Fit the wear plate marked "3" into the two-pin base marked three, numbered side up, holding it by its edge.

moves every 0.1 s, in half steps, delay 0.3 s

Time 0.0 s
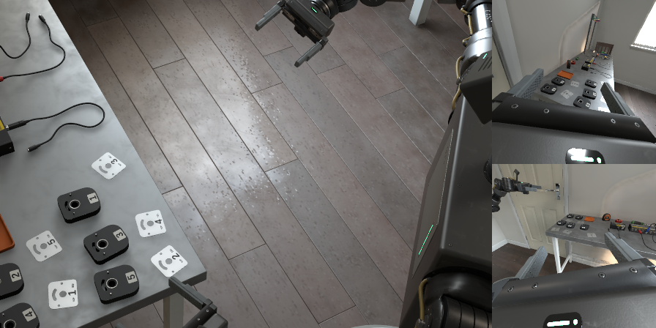C552 R536801571433513427427474563110e647774598 L477790406424507565565507576110e557823319

hold
R500504500 L500504500
R500516500e500518500 L500516500e500518500
R500534500e500534500 L500534500e500534500
R500550500e500548500 L500548500e502548500
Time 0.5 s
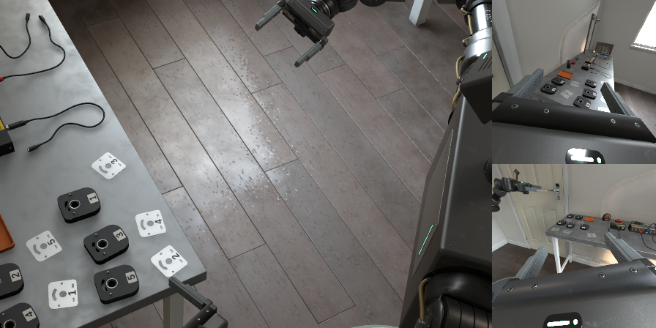C552 R536801571433513427427474563110e647774598 L477790406424507565565507576110e557823319

R500554500e498550500 L500554500e508552504
R500550500e498548500 L500550500e506550504
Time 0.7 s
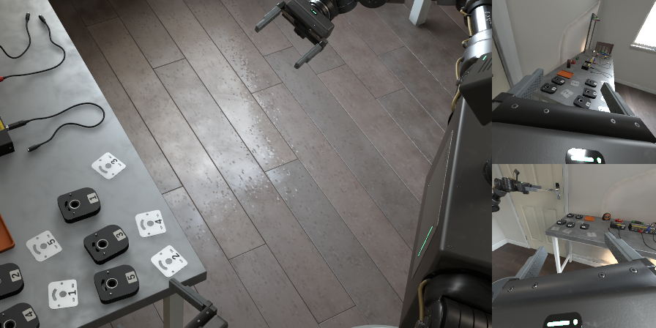C552 R536803571433513427427474563110e647776598 L477792406424507565565507575110e558825319

R500544500e500544500 L500546500e502546502
R500542500e500542500 L500542498e498542500
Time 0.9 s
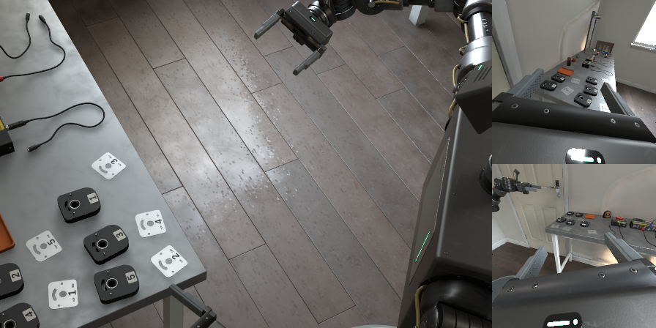C552 R536809571433513427427474563110e647781598 L477798406424507565565507575110e558830319

R500542500e500542500 L500544500e498542498
R500538500e500542500 L500540500e496540498
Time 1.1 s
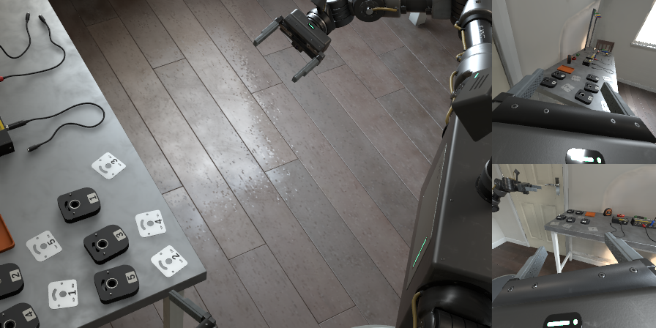C552 R536814571433513427427474563110e647786597 L477803406424507565565507576110e559835319

R500530500e502536500 L500530500e488532493
hold
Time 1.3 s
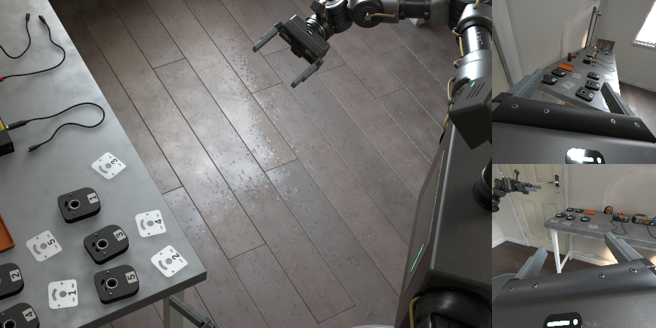C552 R536819571433513427427474563110e647790598 L477807406424507565565507576110e559840320

L500502500
hold
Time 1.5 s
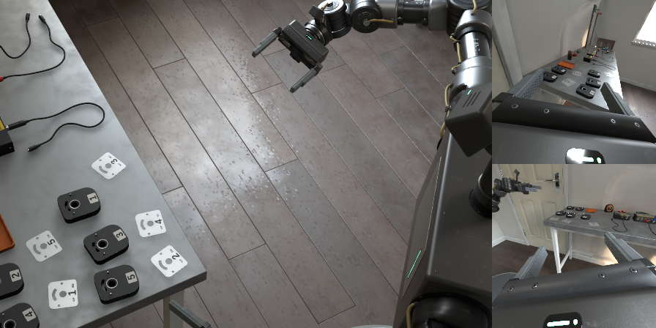C552 R536823571433513427427474563110e647795598 L477812406424507565565507576110e558844319

hold
hold
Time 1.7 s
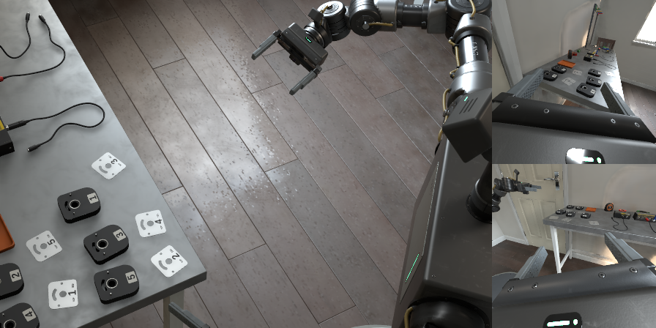C552 R536823571433513427427474563110e647797598 L477812406424507565565507576110e557846318

R483504491500500496468
R463504480502500494500
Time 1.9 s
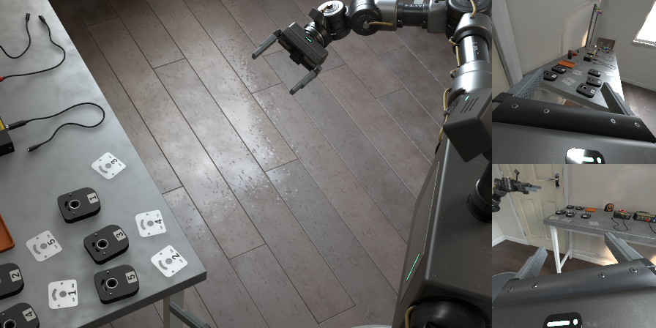C552 R536823571433513427427474563110e647797598 L477812406424507565565507576110e557846319

R440504468505502490500
R422506461507502486500
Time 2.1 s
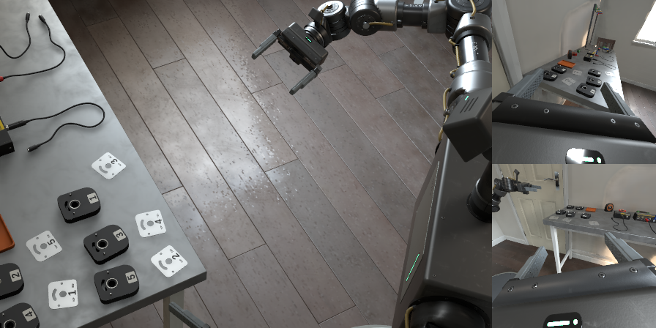C552 R536824571433513427427475563110e647797598 L477812406424507565565507576110e557846319

R411506454509502483500
R405506450509502481500
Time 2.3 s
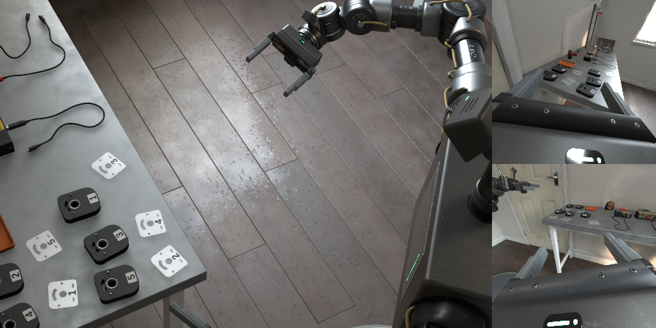C552 R531824568433515427426476563100e644801598 L477812406424507565565507576110e557846319

R403506450509502481500
R403506450509502483500
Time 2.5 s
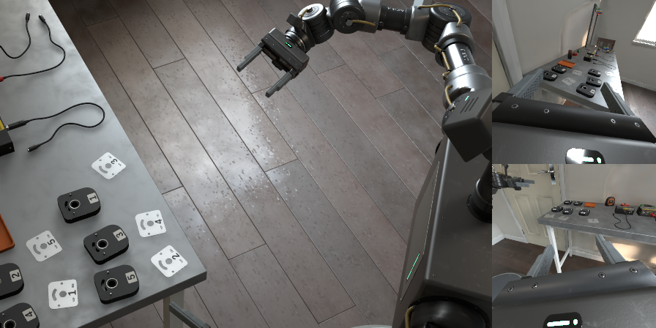C552 R523825564433520428425478563078e637806597 L477812406424507565565507576110e557846319

R401506450509502483500
R401506448509504483500
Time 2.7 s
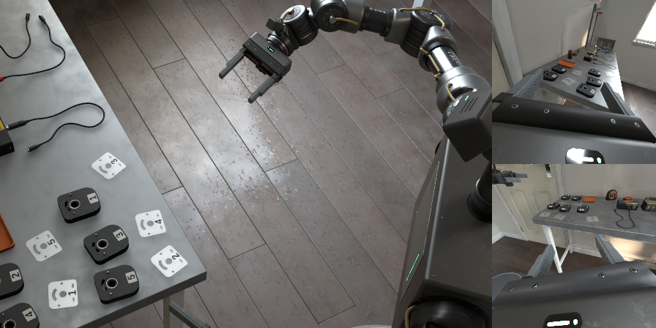C552 R513825559435527429424482563078e625809596 L477812406424507565565507576110e557846319

R403506450509504481500
R403506450509504481500
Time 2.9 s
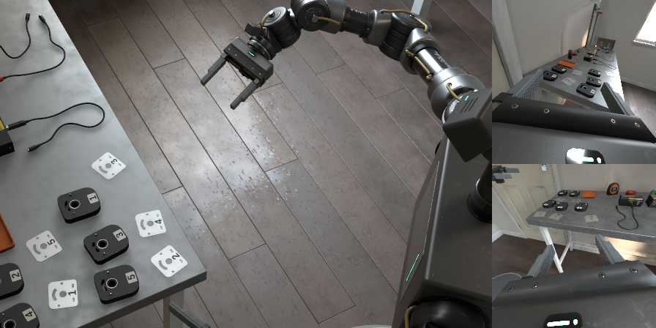C552 R502826554436533430424485563078e613811595 L477812406424507565565507576110e557846319

R403510450507502482500
R403516448507502482500
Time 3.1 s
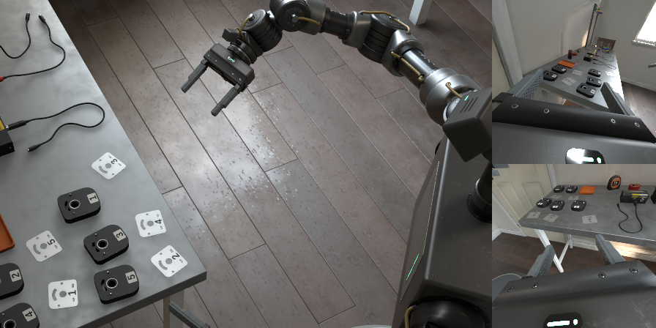C552 R492827548438539432423488563078e600810591 L477813406424507565565507576110e557846319

R407524448509504485500
R409528446509504487500
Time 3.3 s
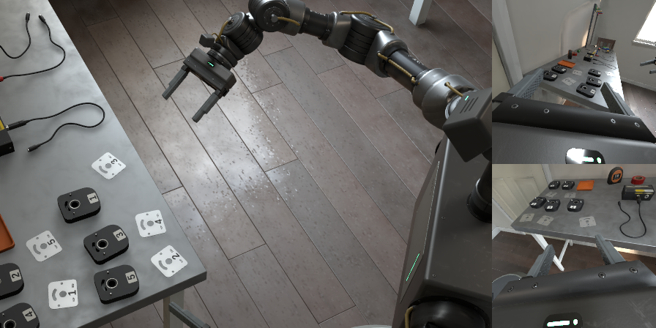C552 R482827543441546434423491563078e588807587 L477812406424507565565507576110e557846319

R419534451507502486500
R426536457505502488500
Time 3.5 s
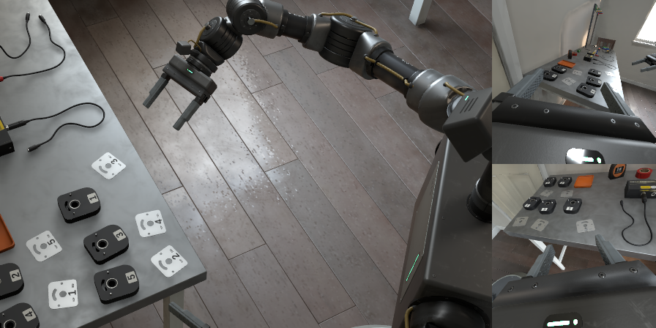C552 R472829538443551435423495563078e576804580 L477813406424507565565507576110e557846319

R442534464504502492500
R456530471502502494500
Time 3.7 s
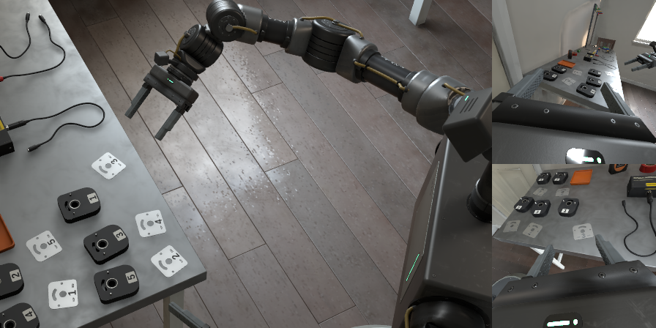C552 R463832532445555437423497564078e565800572 L477812406424507565565507576110e557846319

R471522482502502496500
R481514491502502498500
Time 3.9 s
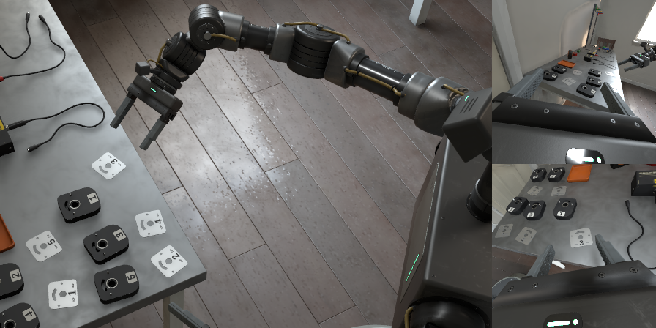C552 R456836528448558438423499564078e555795563 L477813406424507565565507576110e557846319

R490508495
hold
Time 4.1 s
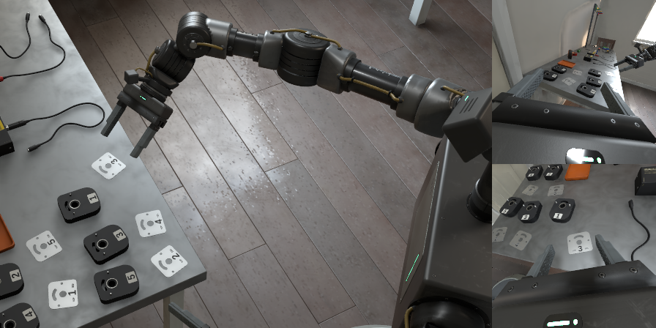C552 R452839525449560438423500564078e549792554 L477813406424507565565507576110e557846319

R500502502
R500500502
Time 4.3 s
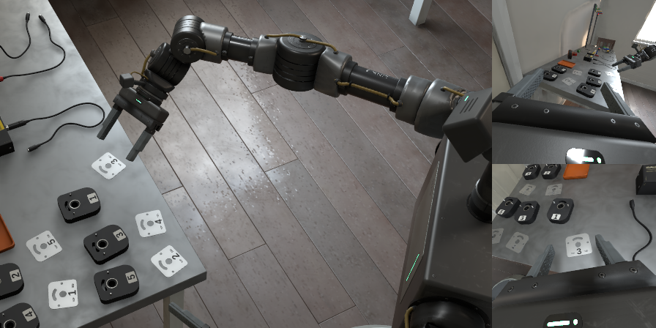C552 R450840525449560439423500564078e546791549 L477813406424507565565507576110e557846319

hold
hold
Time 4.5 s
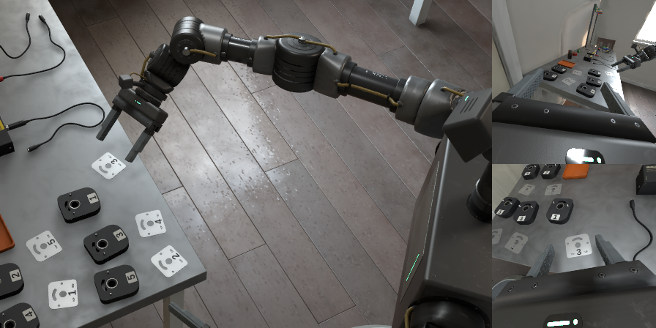C552 R450840524449560439423500564078e546791549 L477813406424507565565507576110e557846319

hold
R493516492
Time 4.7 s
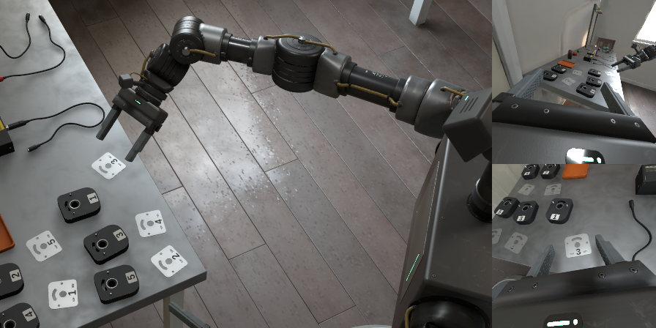C552 R450840525449560439424500564078e546791548 L477813406424507565565507576110e557846319

R483530483
R479540481
R481536485
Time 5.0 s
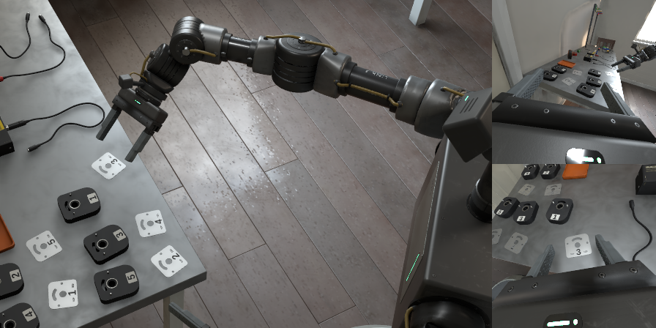C552 R450840525449560439424500564078e546791549 L477813406424507565565507576110e557846319

R489532491
R496522498
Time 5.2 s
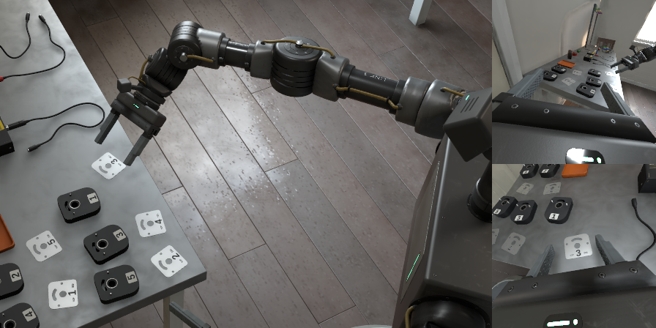C552 R449843523449560439423500564078e544791544 L477812406424507565565507576110e557846319

hold
R500504500
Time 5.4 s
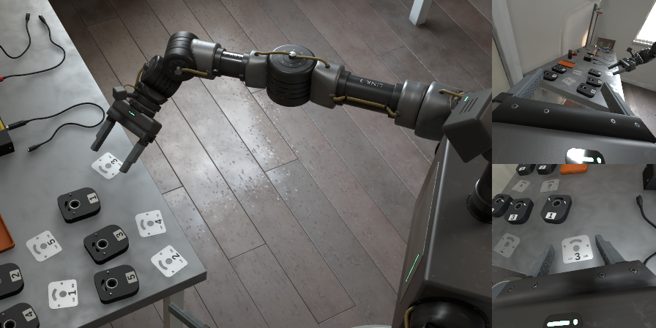C552 R447847521449561439423500564078e542793539 L477813406424507565565507576110e557846319

hold
hold
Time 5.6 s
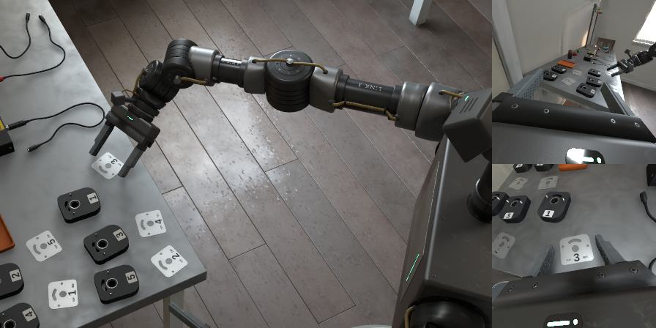C552 R446850521449560439423500564078e542794538 L477812406424507565565507576110e557846319

R500504500500500500460
R500504500500500498460
R500504500502500498460
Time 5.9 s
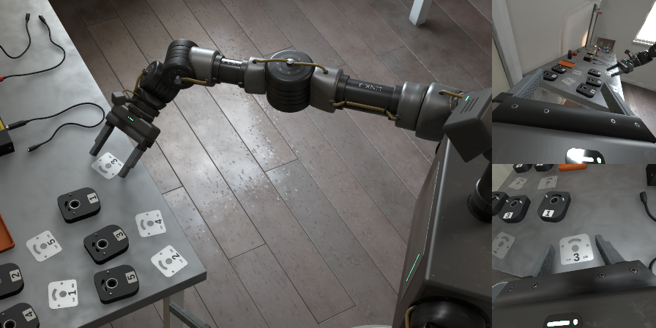C552 R446850521449560439423500564078e542794538 L477812406424507565565507576110e557846319

hold
R500504498500500500460
R500504500500500500490
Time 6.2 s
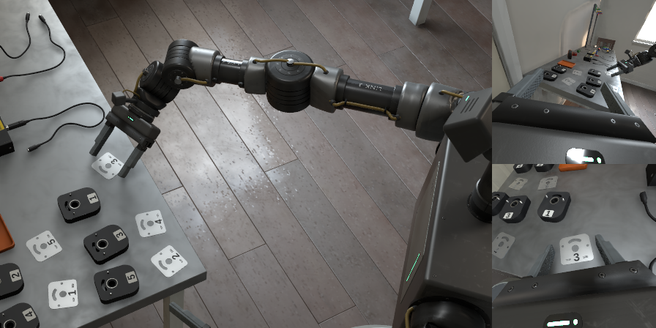C552 R446850521449560439423500564077e542794538 L477812406424507565565507576110e557846319

R500504500500500500490
R500504500500500500490
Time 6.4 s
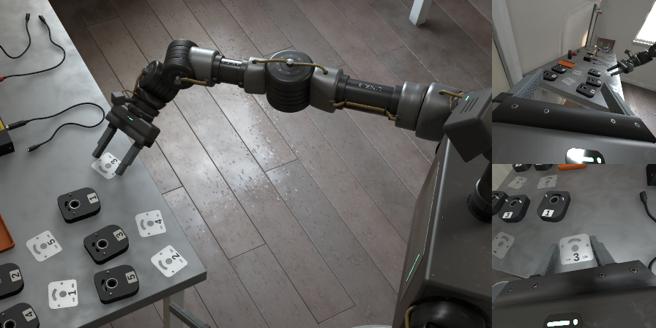C552 R446850521449561439423500564059e542794538 L477812406424507565565507576110e557846319

hold
hold
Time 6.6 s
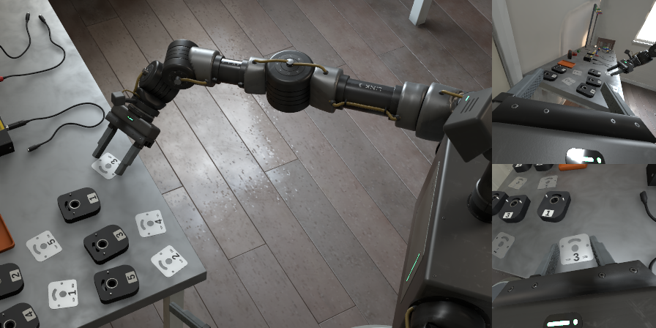C552 R446850521449561439423500564059e542794538 L477812406424507565565507576110e557846319

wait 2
R500484500e498488498
R500466496500502498500e500478504
R503454484e512480531
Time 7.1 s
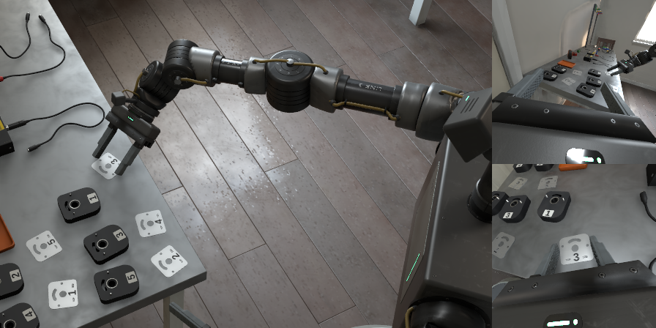C552 R446850521449560439423500564059e542794538 L477812406424507565565507576110e557846319

R512458471500504500500
R514456465500506500500
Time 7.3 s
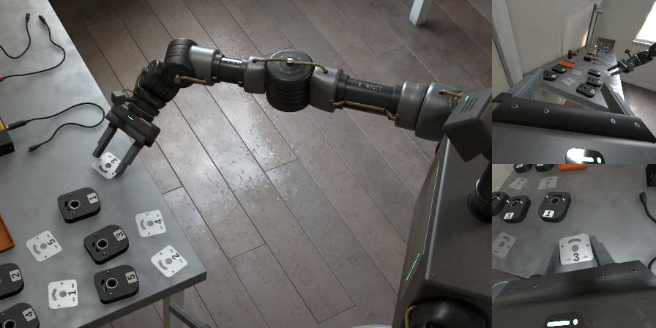C552 R446848521449560439424500565059e541794538 L477813406424507565565507576110e557846319

R521468449500508500500
R529484424500512500500
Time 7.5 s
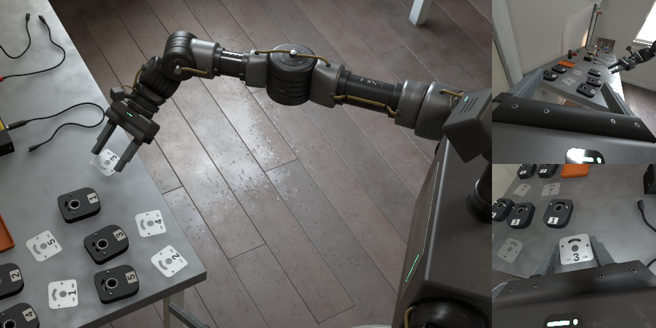C552 R446843518448561440424500565059e542791540 L477813406424507565565507576110e557846319

R534496406500516502500e531582524
R536496400498518502500
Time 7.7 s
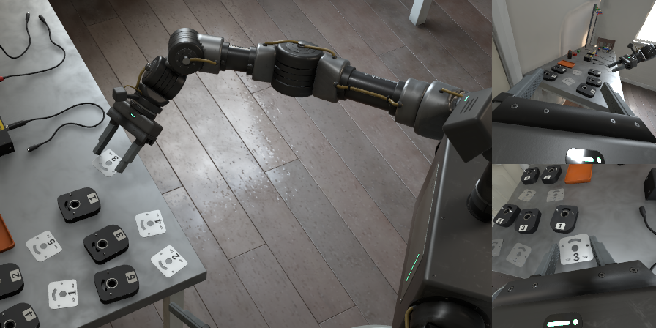C552 R448839515447561441426500567059e546794548 L477812406424507565565507575110e557846319

R536502400498516502500
R534506406498514502500
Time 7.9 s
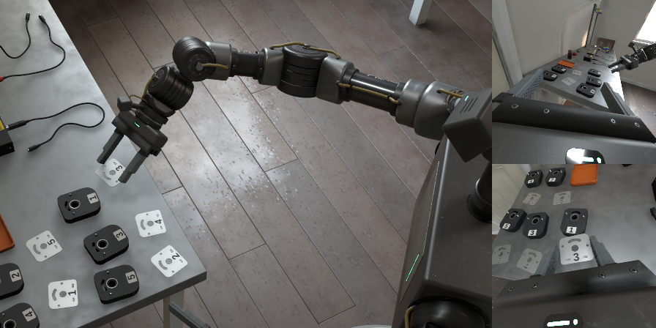C552 R451838506444561445430500571059e549800553 L477813406424507565565507575110e557846319

R529512420500510500500
R522516435500508500500
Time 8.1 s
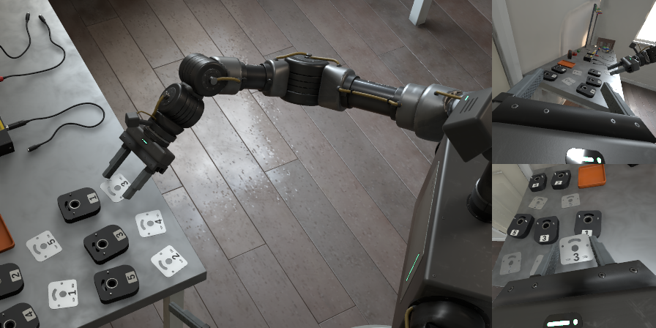C552 R455838496440561448435500576059e552808553 L477812406424507565565507575110e557846319

R515516457
R512512471500504500500
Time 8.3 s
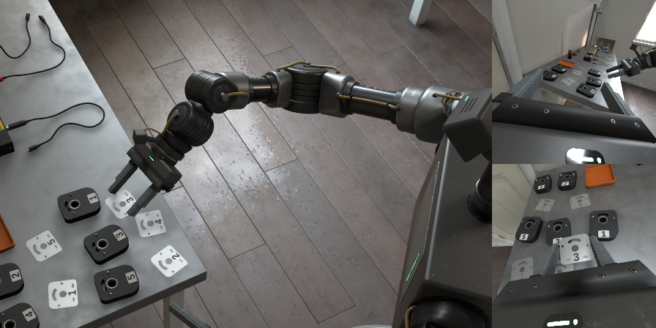C552 R458839486437560451438500579059e552813551 L477813406424507565565507575110e557846319

R507508484500502500500
hold
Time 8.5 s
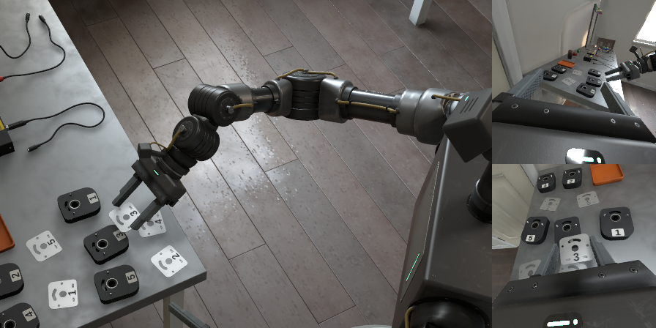C552 R460841480436560453440500580059e552816549 L477813406424507565565507576110e557846319

hold
hold
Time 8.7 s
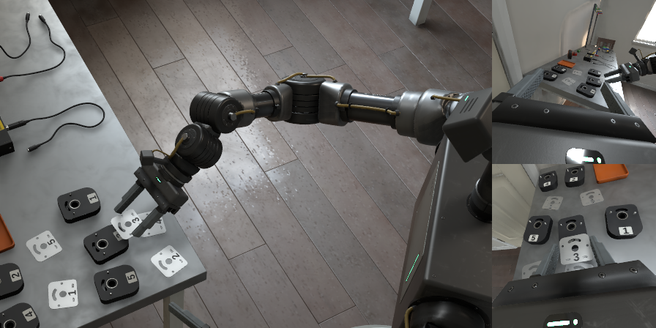C552 R461842478435560453441500581059e552817548 L477813406424507565565507576110e557846319

hold
hold
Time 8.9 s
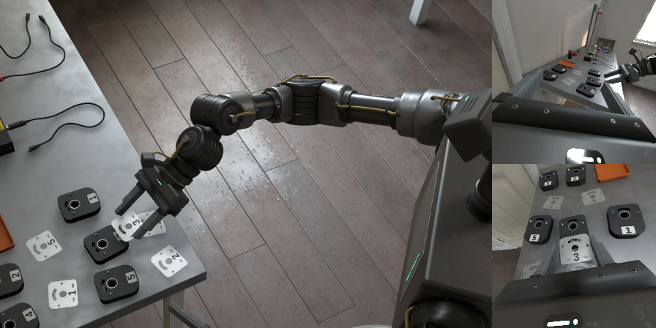C552 R461842477435560453441500581059e552818547 L477813406424507565565507576110e557846319

hold
R489500491
R475500482
R464500472
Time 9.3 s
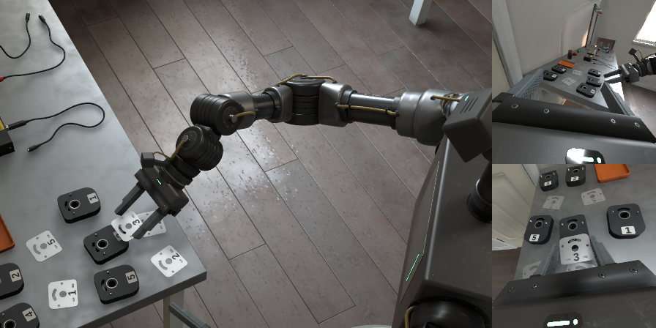C552 R461842477435560453441500581059e552818547 L477813406424507565565507576110e557846319

R458500469
R460500469500502500500
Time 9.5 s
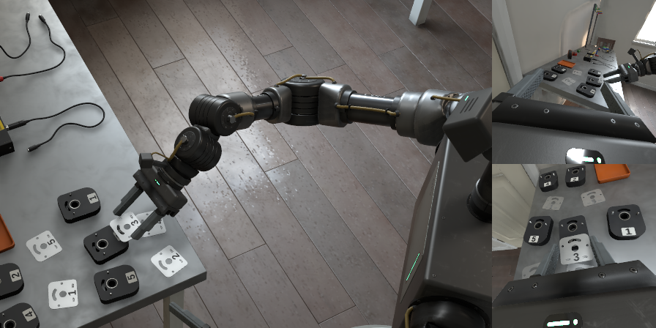C552 R460842477435560453441500581059e552818547 L477812406424507565565507576110e557846319

R465500476
R477504483
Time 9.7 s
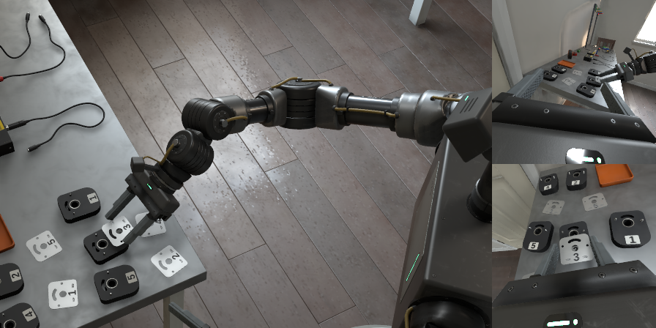C552 R455842473436560453441500581059e549816543 L477813406424507565565507576110e557846319

R485506491
R494502496
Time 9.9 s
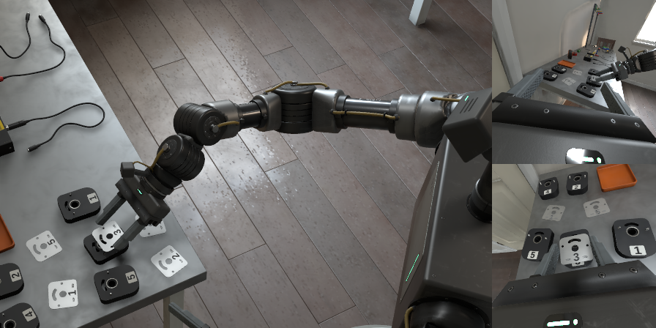C552 R451842470435560453442500581059e546814538 L477813406424507565565507576110e557846319

hold
hold
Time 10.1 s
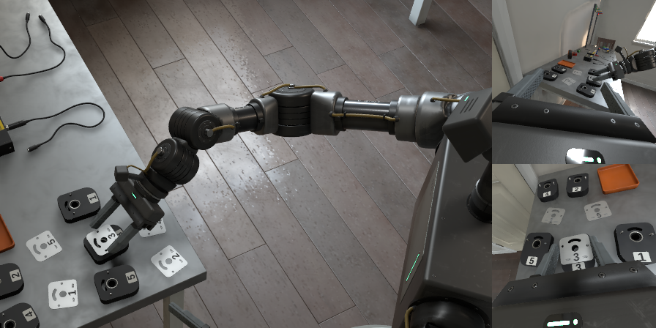C552 R449843469435560454442500581059e545813535 L477813406424507565565507576110e557846319

hold
R500502500
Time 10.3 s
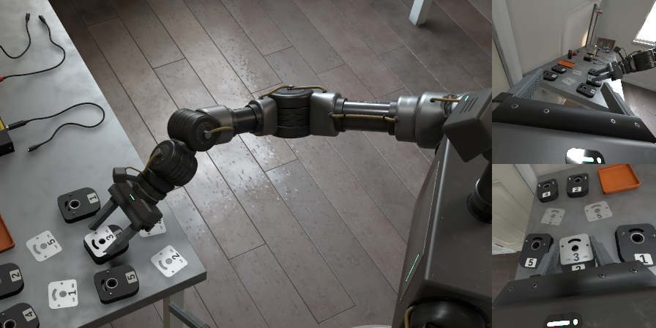C552 R448843468435560454442500581059e545813534 L477813406424507565565507576110e557846319

R500506500
R500508500
R500506502
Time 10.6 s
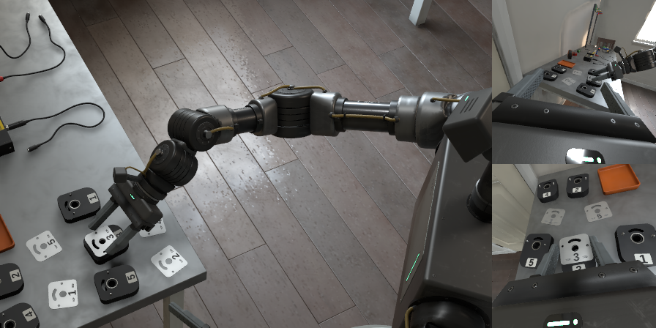C552 R448843468435560454442500581059e545813534 L477812406424507565565507576110e557846319

R500506500
R500508500
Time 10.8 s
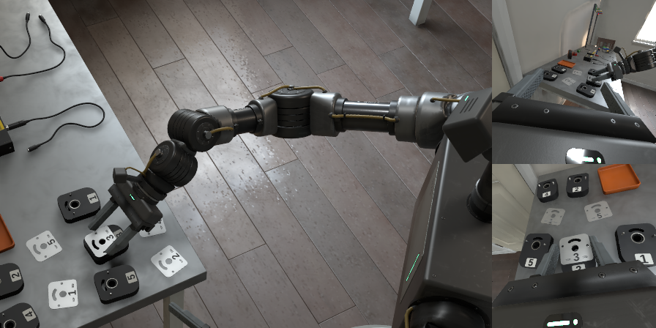C552 R448844468435560454442500581059e545813534 L477813406424507565565507576110e557846319

R500508500
hold
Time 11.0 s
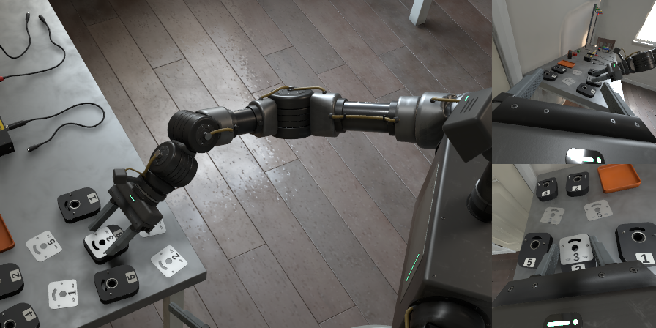C552 R448844468435560454442500581059e545814534 L477813406424507565565507576110e557846319

hold
hold
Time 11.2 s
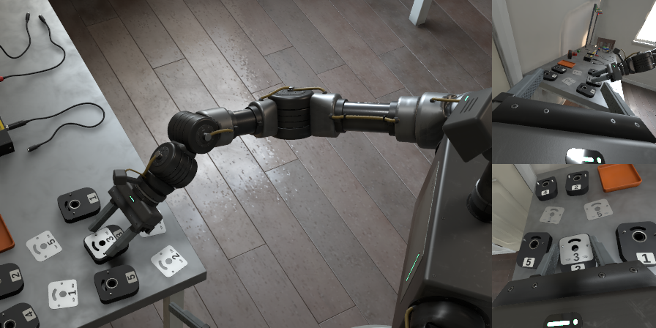C552 R448845468435560454442500581059e545814534 L477813406424507565565507576110e557846319

hold
R500502500500500500510
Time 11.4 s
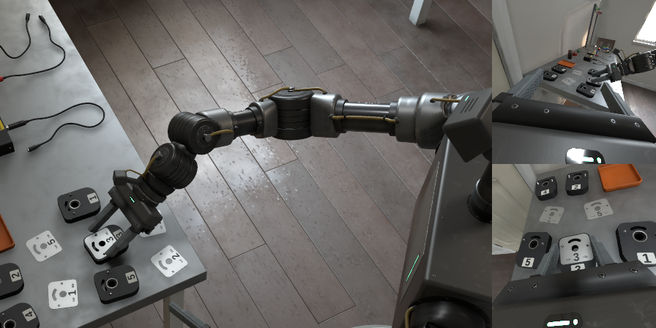C552 R448845468435560454442500581059e545814534 L477812406424507565565507576110e557846319

hold
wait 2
R502498500
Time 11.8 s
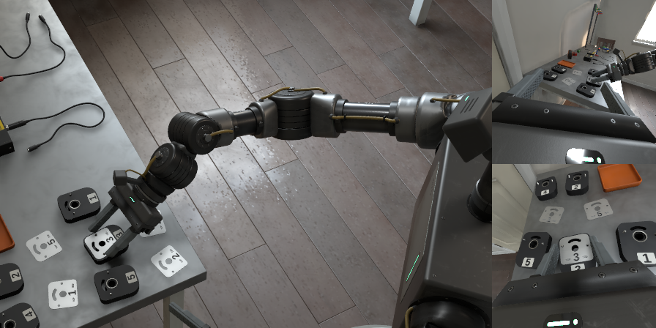C552 R448845468435560454442500581059e545815534 L477812406424507565565507576110e557846319

hold
hold
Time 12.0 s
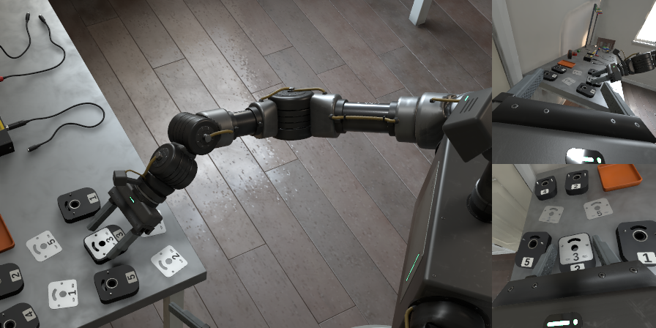C552 R448846469435560454442500581069e545815534 L477813406424507565565507576110e557846319

hold
R500482500
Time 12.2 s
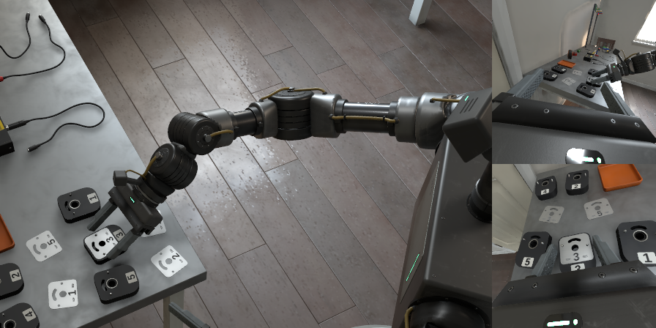C552 R448846468435560454442500581069e545815534 L477813406424507565565507576110e557846319

R506464504
R521448515
R538442528
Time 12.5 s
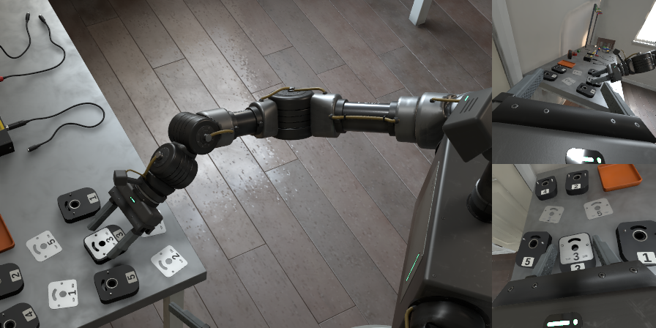C552 R448846469435560454442500581069e545815534 L477813406424507565565507576110e557846319

R550442537
R554450541e521494551
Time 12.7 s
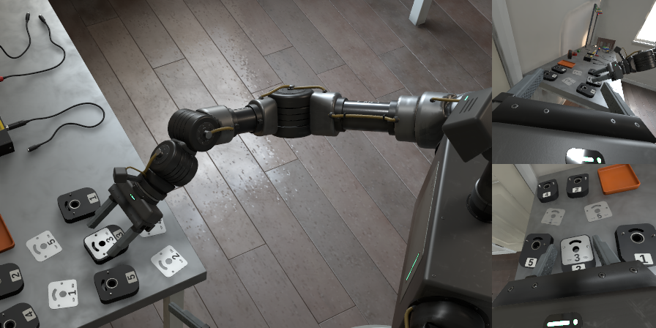C552 R448843468435560453442500581069e545813535 L477813406424507565565507576110e557846319

R550460537e519496543
R540468529e516494535
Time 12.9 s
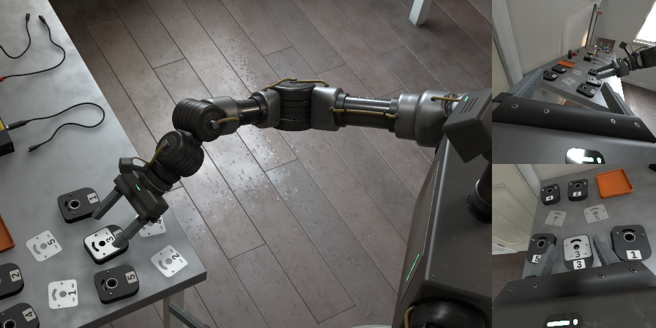C552 R451838470435560454442500581069e546811539 L477813406424507565565507576110e557846319

R529478520e510492525
R519486513e507494516
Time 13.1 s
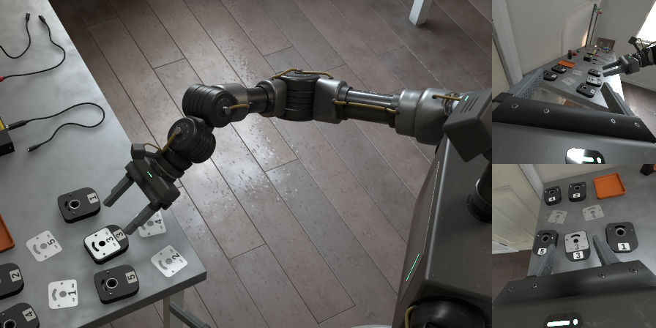C552 R458831476434560454442500582069e548810545 L477812406424507565565507575110e557846319

R510492507e503496508
R504496502e500496502
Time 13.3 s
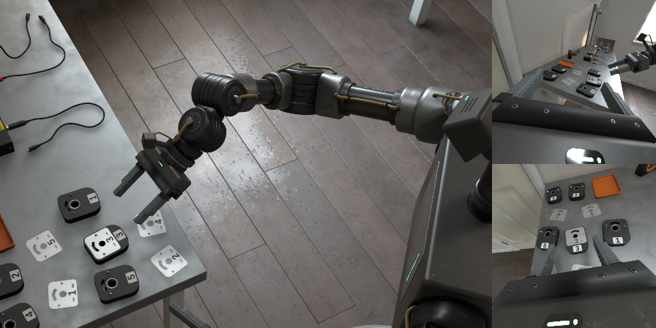C552 R462827479434560454442500582069e550810549 L477812406424507565565507575110e557846319

hold
hold
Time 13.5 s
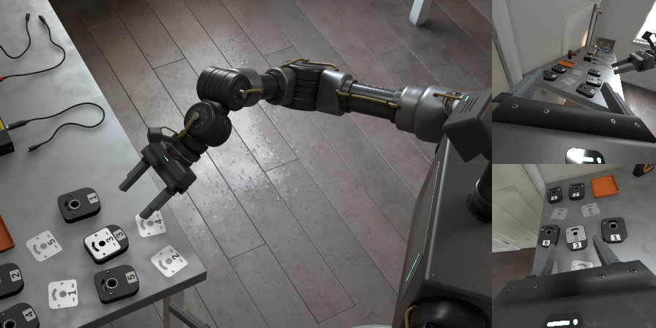C552 R465826480435560454442500581069e551809550 L477813406424507565565507576110e557846319

hold
hold
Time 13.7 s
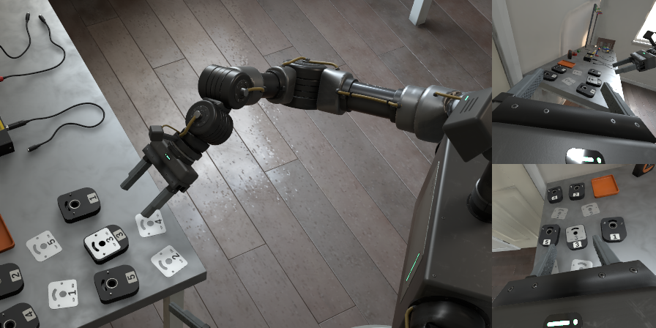C552 R465826481435560454442500581069e551809551 L477812406424507565565507576110e557846319

hold
hold
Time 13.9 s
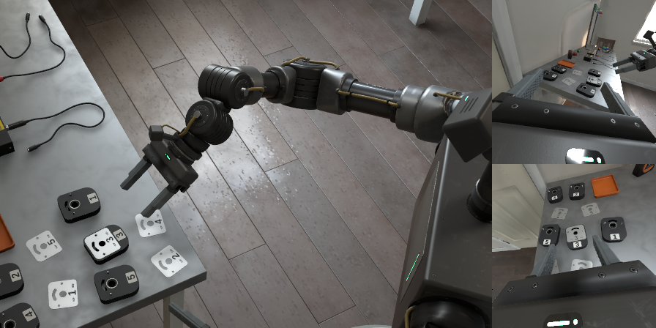C552 R465825481435560454442500581069e551809551 L477813406424507565565507576110e557846319

hold
hold
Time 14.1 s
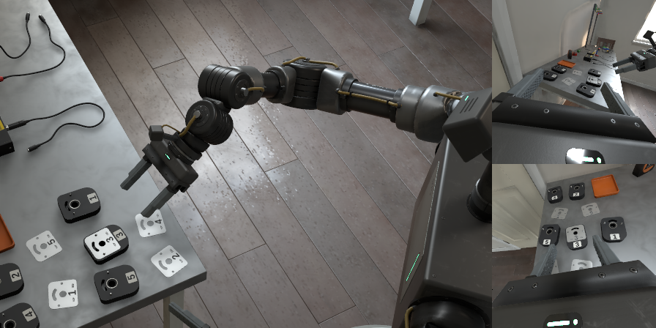C552 R465825481435560454442500581069e551809551 L477813406424507565565507576110e557846319

hold
hold
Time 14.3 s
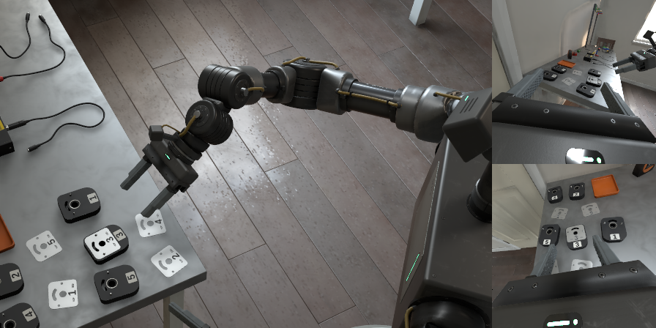C552 R465825481435560454442500581069e551809551 L477813406424507565565507576110e557846319

hold
hold
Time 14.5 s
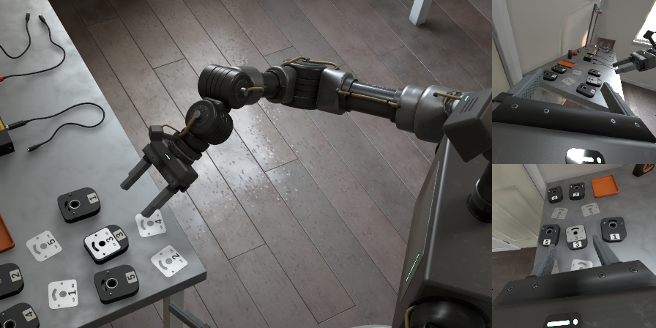C552 R465825481435560454442500581069e551809551 L477813406424507565565507576110e557846319

done
